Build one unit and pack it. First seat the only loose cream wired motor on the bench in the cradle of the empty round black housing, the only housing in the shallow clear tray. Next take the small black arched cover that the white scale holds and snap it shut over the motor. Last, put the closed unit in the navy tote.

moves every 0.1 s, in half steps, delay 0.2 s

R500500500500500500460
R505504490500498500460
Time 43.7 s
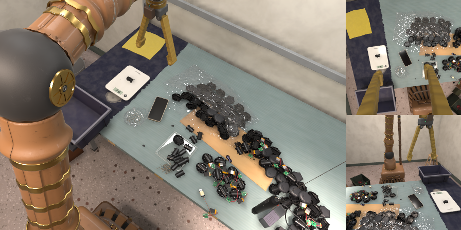C558 R494680435500600500582500442140

R511510475502494499460
R522520454502490499500
R532532432501488497500
R537538418503484497460
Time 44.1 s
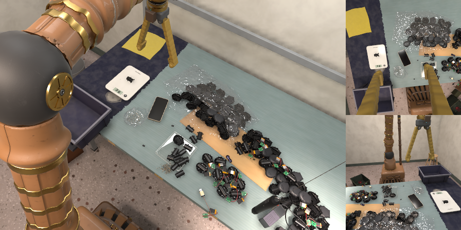C558 R496683430500600501584501446134

R542540412503482497460
R544540411503482497460
R544540411503482497460
R543540409503482497460
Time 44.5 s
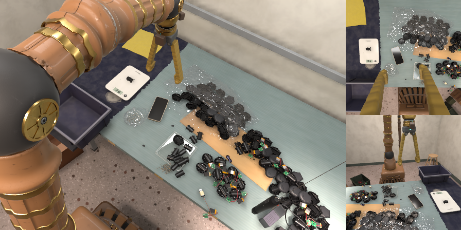C558 R506692411501600504590501457100

R543542409502482495460
R541542410502482495460
R541540410503480497461
R544542411501480497500
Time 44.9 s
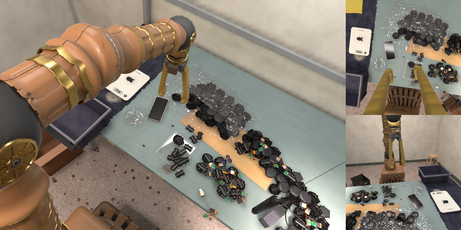C558 R515701392502600508595501470064

R544542411501482497500
R542542412503482497500
R541542410502482495500
R541542410501482496500
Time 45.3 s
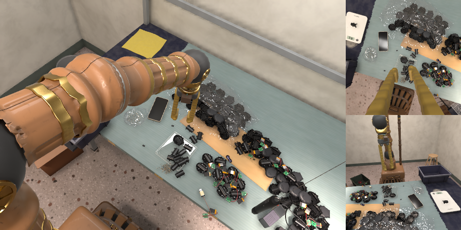C558 R525711372500599512599502485034

R543542409501482497500
R544542411501482497500
R544542411501482497500
R541544410501482497500
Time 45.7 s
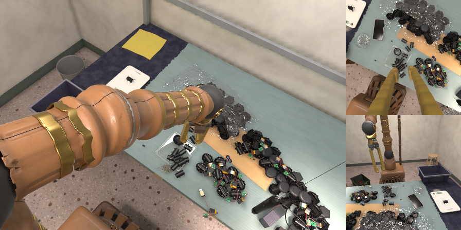C558 R534720353499599516600501499034

R542548412501482497500
R540556419501480497500
R537566424502480499500
R531578435502480499500
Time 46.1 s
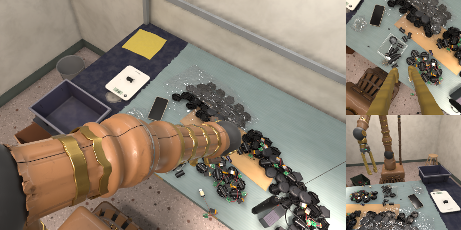C558 R542729336497598519599501511034

R524590447501478497500
R517594463499478498500
R511594477500482500500
R507580489502486499500
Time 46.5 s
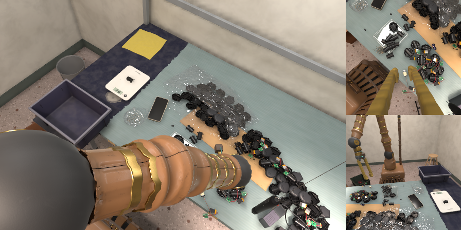C558 R549749322493597522596500529034

R502556495502490499500
R502530499499494498500
R500512500
hold
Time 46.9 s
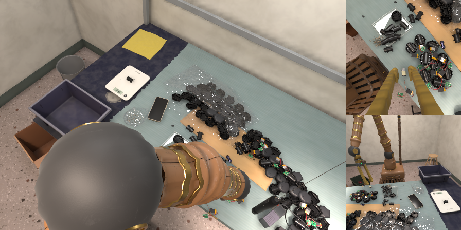C558 R550762321491597523593500537034

hold
R500500500500500500494
R500512500500502500500
R498526501
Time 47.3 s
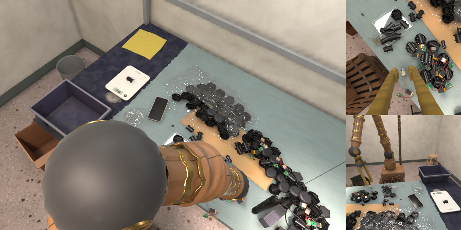C558 R550763321491597522593500537034

R498538501500504500500
R497546499
R497544499500502500500
R500534500
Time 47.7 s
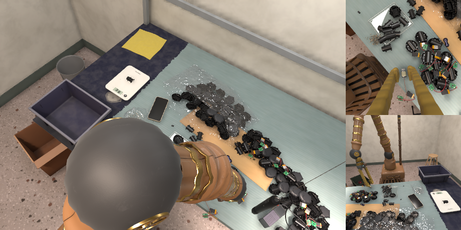C558 R549771321491597522594500535028

R500524500
R500516500
R500508500
hold
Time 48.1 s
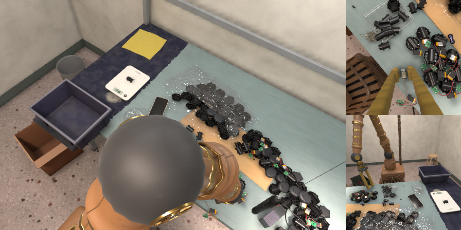C558 R549776321491597523594500535028

hold
R500500500500502500483
hold
hold
hold
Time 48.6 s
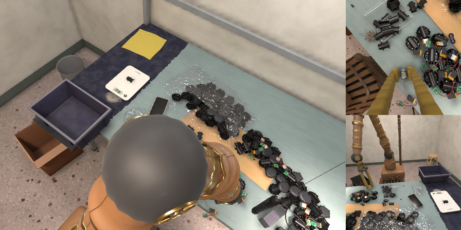C558 R550777321492597523594500534028

hold
hold
hold
hold
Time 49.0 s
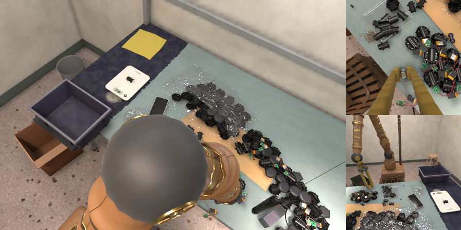C558 R550777321492597523594500534017

R500500500500500500493
hold
hold
hold
R500482500
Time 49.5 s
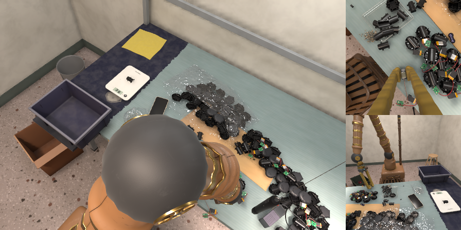C558 R550777321492597523594500534017

R501462496
R507446478500498500500
R513434464500496500500
R513416464500494500500
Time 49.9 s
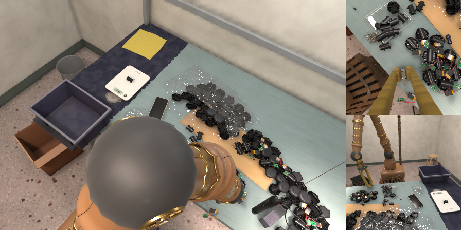C558 R550770319492597523594500535017

R511402471498494501500
R505394484498494501500
R501390497498494501500
R496394520498494501500
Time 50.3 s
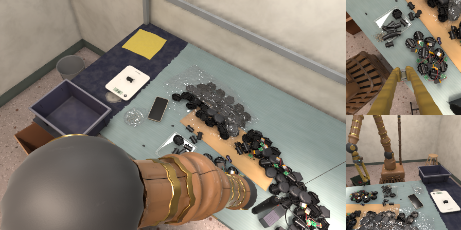C558 R552749313491597523592499538017

R492408545499494503500
R487438574501494502500
R482470597503494501500
R480492608503494503500
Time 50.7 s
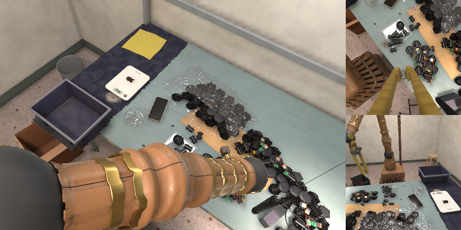C558 R551730322491597520591500542017

R479502613505494502500
R479506613505494502500
R481508612504494501500
R480514608504494501500
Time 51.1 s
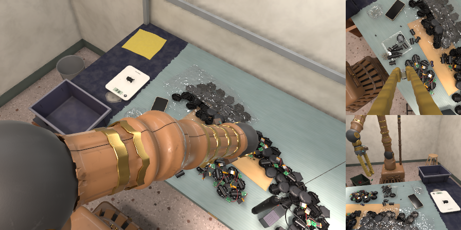C558 R546729345489598519589500546017

R482524601505494502500
R487546574505496502500
R490566546504496501500
R488572527504496501500
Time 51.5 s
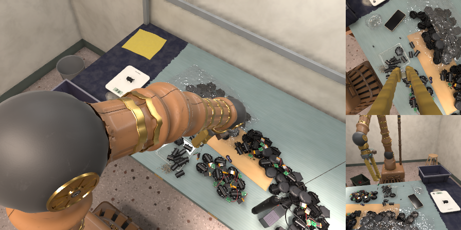C558 R542733364488597519587501550017

R482568523
R474556528502498499500
R466544537
R463540540500498500500
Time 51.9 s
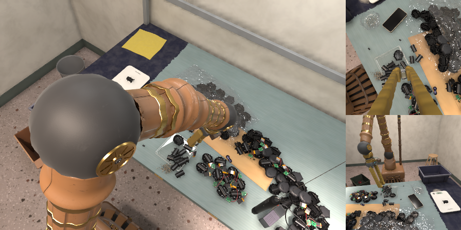C558 R538749371487597520585500552017

R463540540
R464542538
R464544536
R465544535
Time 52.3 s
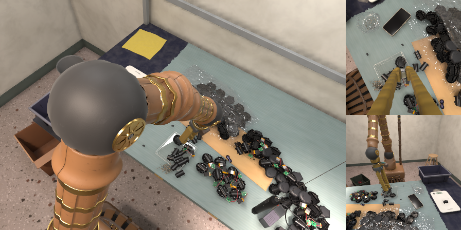C558 R531757379488597519585500553017

R471544533
R480538522
R491528510
R497516503
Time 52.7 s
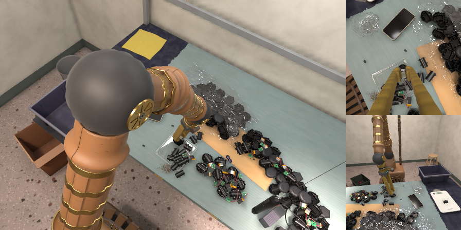C558 R524768386487597519585500553017

R498504501502500499500
R500498500
hold
hold
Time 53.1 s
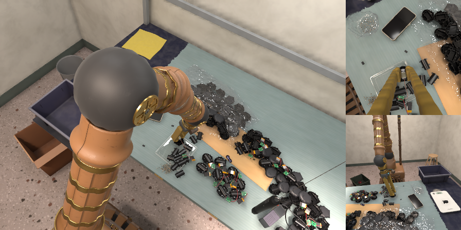C558 R523770387488597521585500553017

R499508498
R499516498
R501516497
R501514497
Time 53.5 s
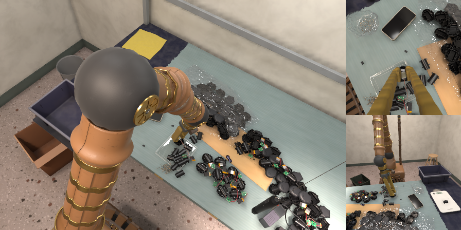C558 R523772387487597521585500553017

R500512500
R500512500500498500510
R500506500500498500508
R500504500500500500500
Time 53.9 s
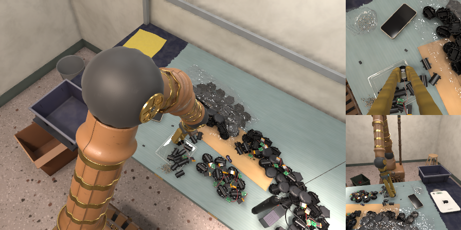C558 R524774386487597520584500554017

hold
hold
hold
hold
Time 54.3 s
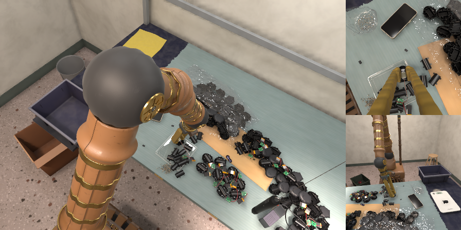C558 R524774386487597520584500554022

hold
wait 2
R497488499
R498468501500504500500
R494442508497512499500
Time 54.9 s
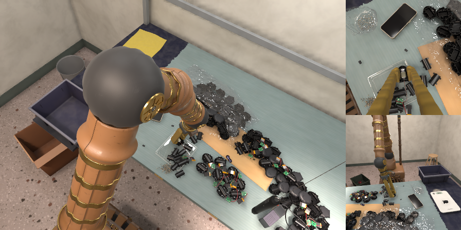C558 R524774386487597520584500554025

R487426519496520499533
R473424539495526498500
R461434558495530498500
R447460573493532498500
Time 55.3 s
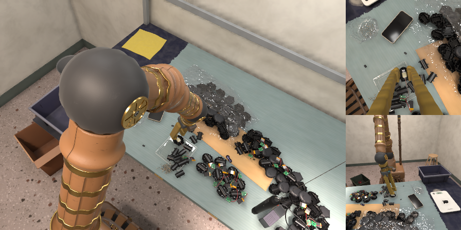C558 R522761389490598520590500544025

R442482583496530499500
R439496586496528501500
R439498586496526501500
R437500587496526501500
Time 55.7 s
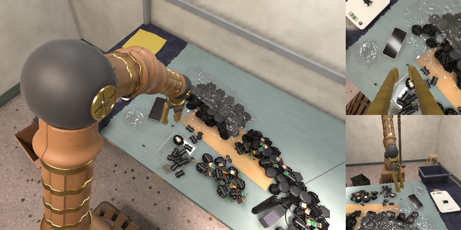C558 R511754403497599517597499525039

R439500588496526501500
R439500586496526501500
R439500586499526503500
R439498586499526503500
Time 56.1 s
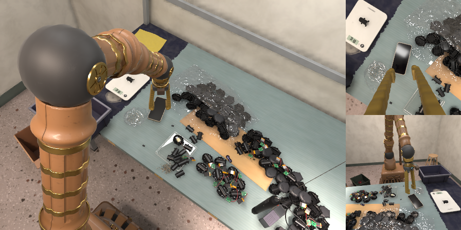C558 R496753425501599512600499503058

R439500586497528503500
R439500586497526503500
R437500587497526503500
R437500587497526503500
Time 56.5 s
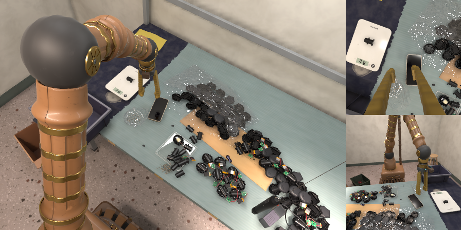C558 R482753443502600508598499482058

R439500586497526503500
R439504586499526503500
R438510585499526504500
R444524578498526505500
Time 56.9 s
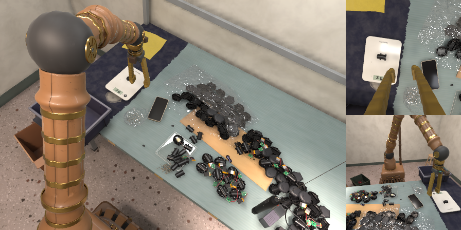C558 R468753462503600503593499463058

R453536567498526505500
R466536548499518503500
R480528528501512502500
R492516513
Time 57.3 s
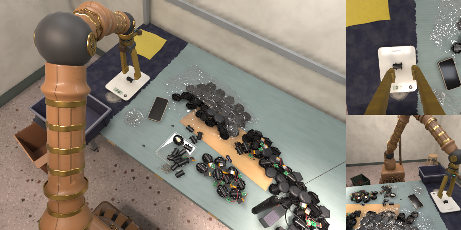C558 R456759478501600499584499446058

hold
hold
hold
R501512497500500500494
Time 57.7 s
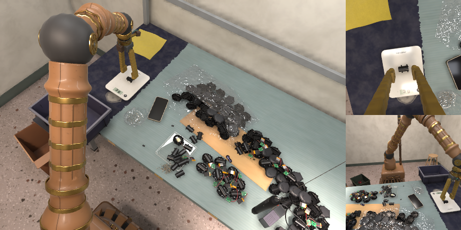C558 R455762480500600499582499443058

R501528497
R500538500
R500536500
R499530498
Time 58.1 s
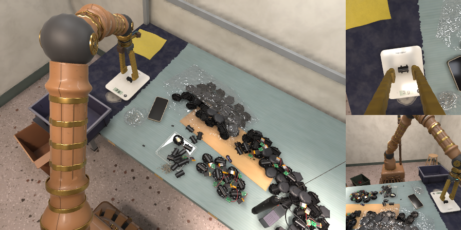C558 R455766480500600500582499443057

R500520500
R500510500
hold
hold
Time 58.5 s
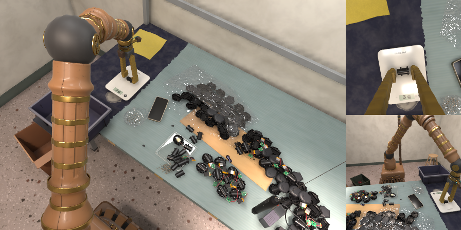C558 R455772480500600500582499443052

R500498500500500500481
hold
hold
hold
hold
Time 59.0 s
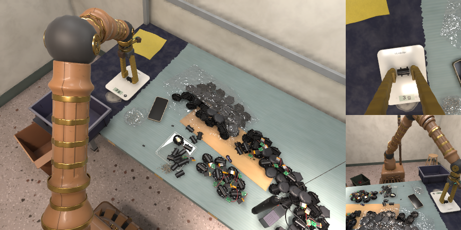C558 R455772480500600500582499443050

hold
hold
hold
R500498500500500500490
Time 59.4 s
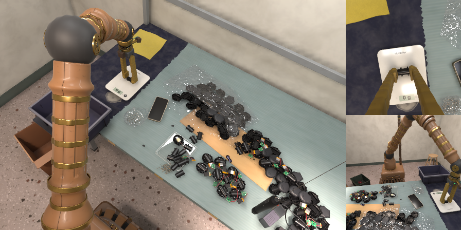C558 R455772480500600500582499443040

hold
hold
hold
hold
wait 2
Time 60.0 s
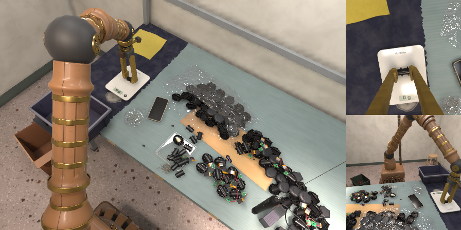C558 R455772480500600500582499443040

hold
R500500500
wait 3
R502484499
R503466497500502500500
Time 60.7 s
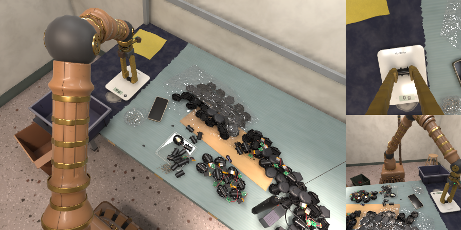C558 R455772480500600500582499443040

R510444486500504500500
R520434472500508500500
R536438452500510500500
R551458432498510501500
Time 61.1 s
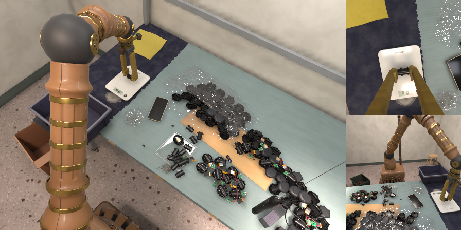C558 R457761477500600500580500440041

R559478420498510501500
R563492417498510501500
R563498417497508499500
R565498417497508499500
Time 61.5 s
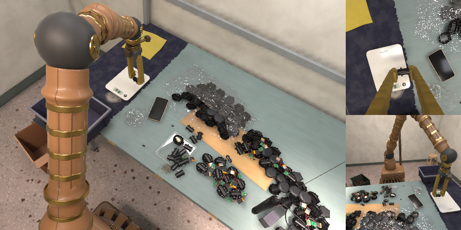C558 R470756461499600501575501434041

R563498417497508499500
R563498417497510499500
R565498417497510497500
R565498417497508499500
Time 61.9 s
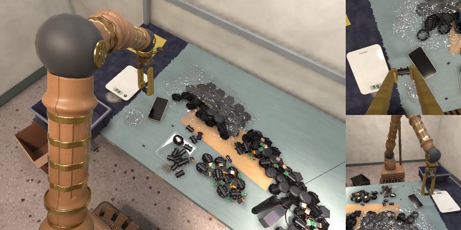C558 R482756446499600501571501430041

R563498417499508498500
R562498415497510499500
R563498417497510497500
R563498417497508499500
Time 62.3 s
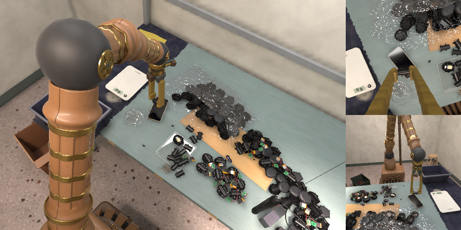C558 R498755425499600501566501424040

R563498417497508499500
R563498417497510499500
R563504417497510497500
R563510417497508497500
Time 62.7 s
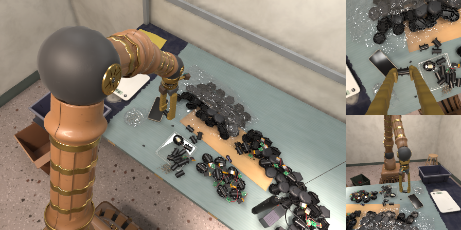C558 R510755409499600501561501421040

R557522426497508499500
R550532436497508499500
R535532454497506497500
R522526471499504496500
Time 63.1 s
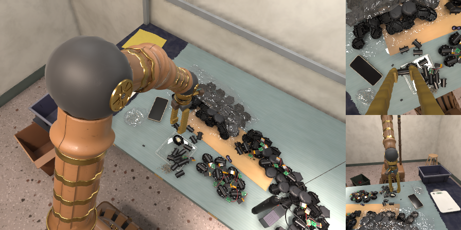C558 R523758393499600501555501417040

R510514486499502498500
hold
hold
hold
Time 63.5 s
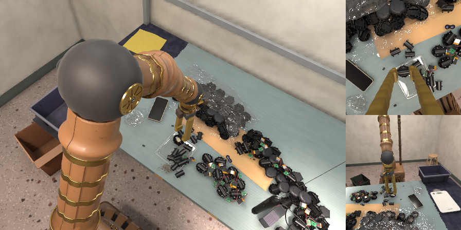C558 R528763387500600500553500415040

R492512496
R487524492
R484528491
R487528492
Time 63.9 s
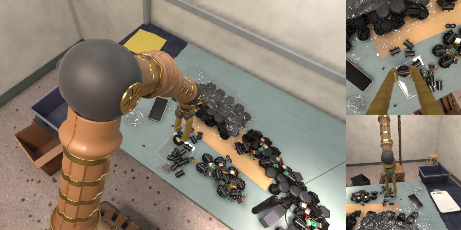C558 R526766386500600500553500415040

R492526494
R495522498
R498518501
R500516500
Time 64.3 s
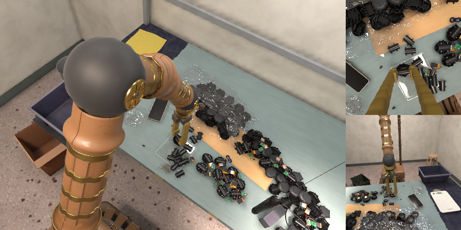C558 R524771385500600500553500415040

R500512500
R500510500
R500512500
R500514500
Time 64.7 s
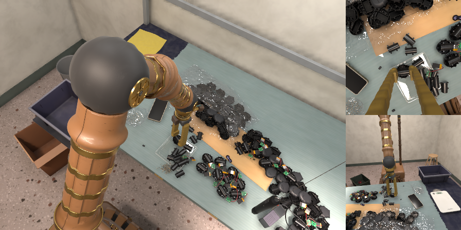C558 R524774385500600500553500415040

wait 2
R499506498
R499496498
R500486500
R502478499
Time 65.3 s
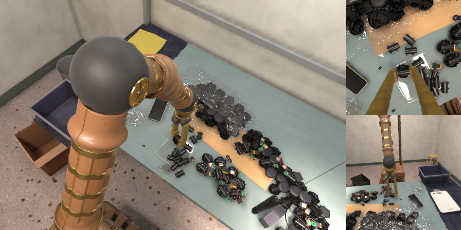C558 R524774385500600500553500415040

R502476499
R500480500
R498488501
hold
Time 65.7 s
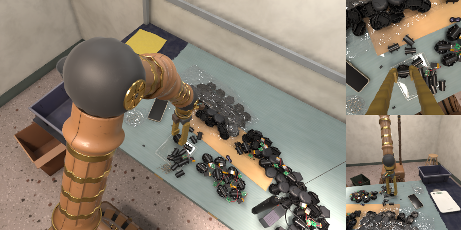C558 R524769385500600500553500415040

R500498500
hold
hold
R503482497
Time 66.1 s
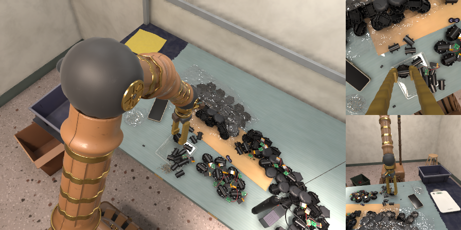C558 R524769385500600500553500415040

R508462491
R519444481
R529432473
R531422473
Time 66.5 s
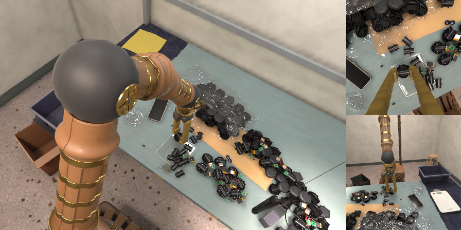C558 R525763384500600500553500415040

R524414477
R511404488
R497398497
R475400507
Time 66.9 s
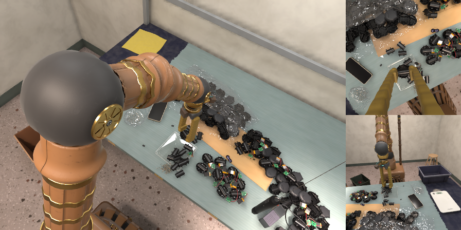C558 R531743379500600501553501415040

R451410512
R428432518
R410456522
R401474525
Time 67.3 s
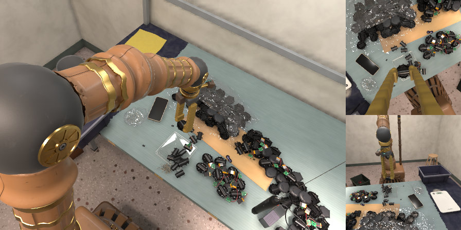C558 R521724381501600500553499415040

R397482527
R395486527
R395486527
R395486527
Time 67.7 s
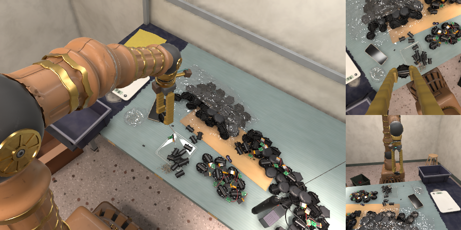C558 R502719385502600499553499415040

R395486527
R393486528
R393486528
R395486525
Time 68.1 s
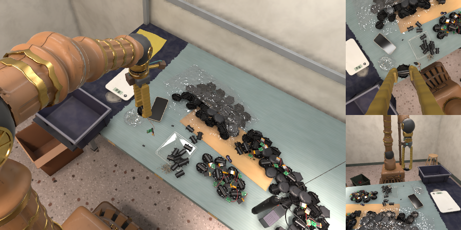C558 R476715392502600500553499415040

R395486527
R395486527
R395486527
R395486527
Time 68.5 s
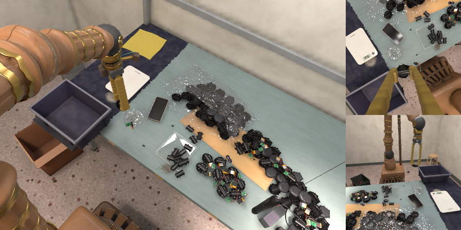C558 R453712397502600500553499415040

R395486527
R393486528
R393486528
R395488527
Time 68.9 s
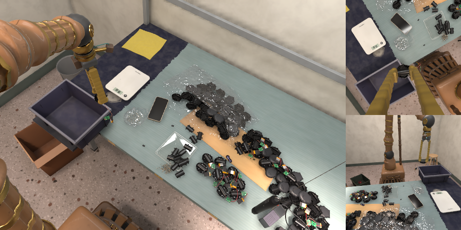C558 R431709402502600500553499415040

R396488529
R393494528
R395502527
R407530525
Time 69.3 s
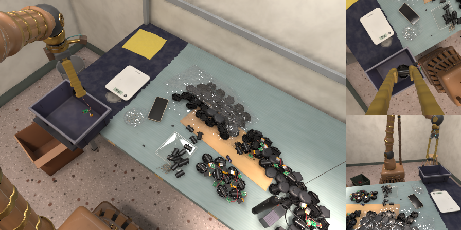C558 R411706407502600500553499415040

R422560525
R448586516
R472602510
R489608506
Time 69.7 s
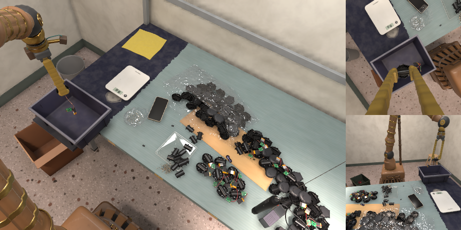C558 R391717412501600499553499415040

R497608503
R496606508
R493602511
R491592516
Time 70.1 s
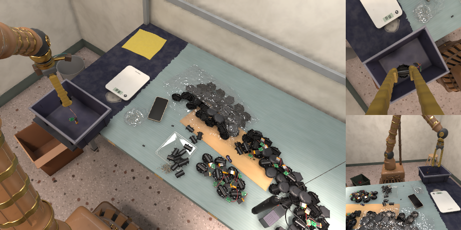C558 R389741414500600499553499415040

R487586519
R486580522
R486574522
R491562516
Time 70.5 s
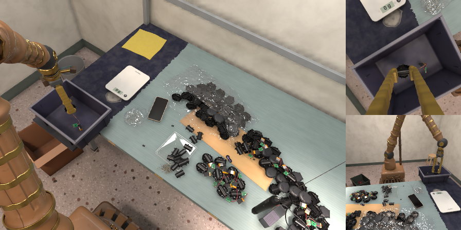C558 R387760418500600499553499415040

R496550508
R499536503
R500522500
R499510498
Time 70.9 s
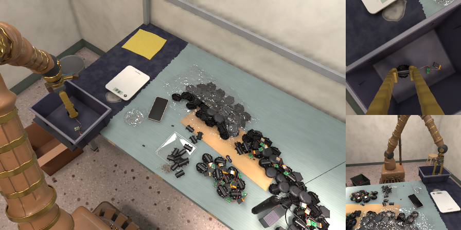C558 R385772420500600500553500415040

hold
R500502500
hold
R500502500500500500518
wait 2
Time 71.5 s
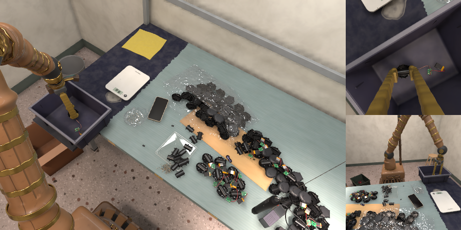C558 R385773420500600500553500415040

hold
hold
hold
R500496500
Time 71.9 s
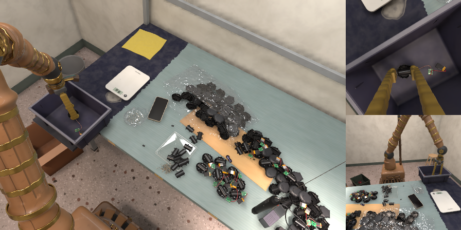C558 R385773420500600500553500415058

R500480500
R500460500
R500432500
R500408500
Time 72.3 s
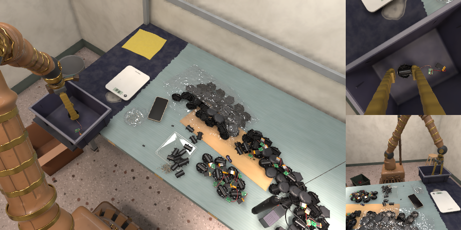C558 R385771420500600500553500415058

R500396500
R502394499
R500396500
R500404500
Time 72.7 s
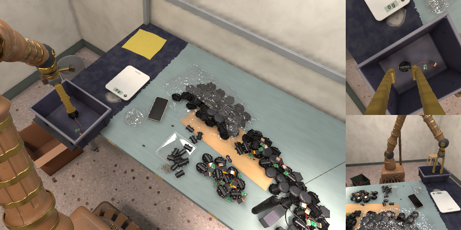C558 R385754420500600501553500415058

R500428500
R500454500
R500478500
hold
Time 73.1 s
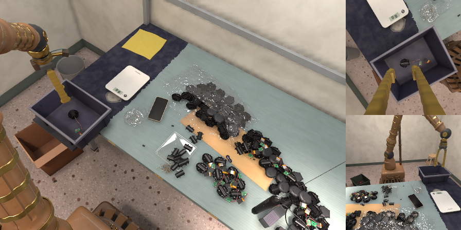C558 R385733420500600500553500415058

hold
hold
hold
hold
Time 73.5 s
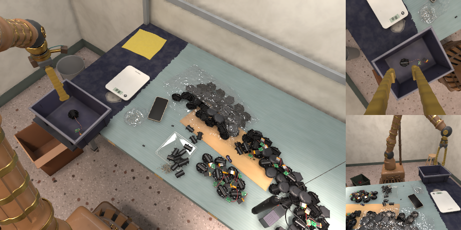C558 R385731420500600500553500415058

hold
hold
hold
hold
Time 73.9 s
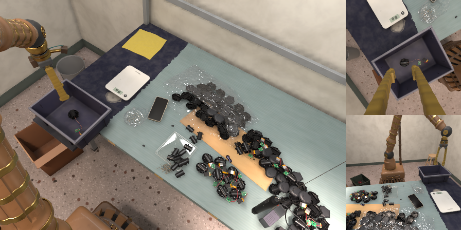C558 R385731420500600500553500415058

hold
hold
hold
hold
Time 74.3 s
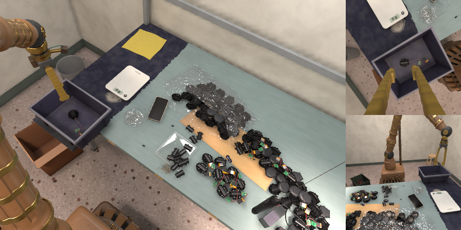C558 R385731420500600500553500415058

done
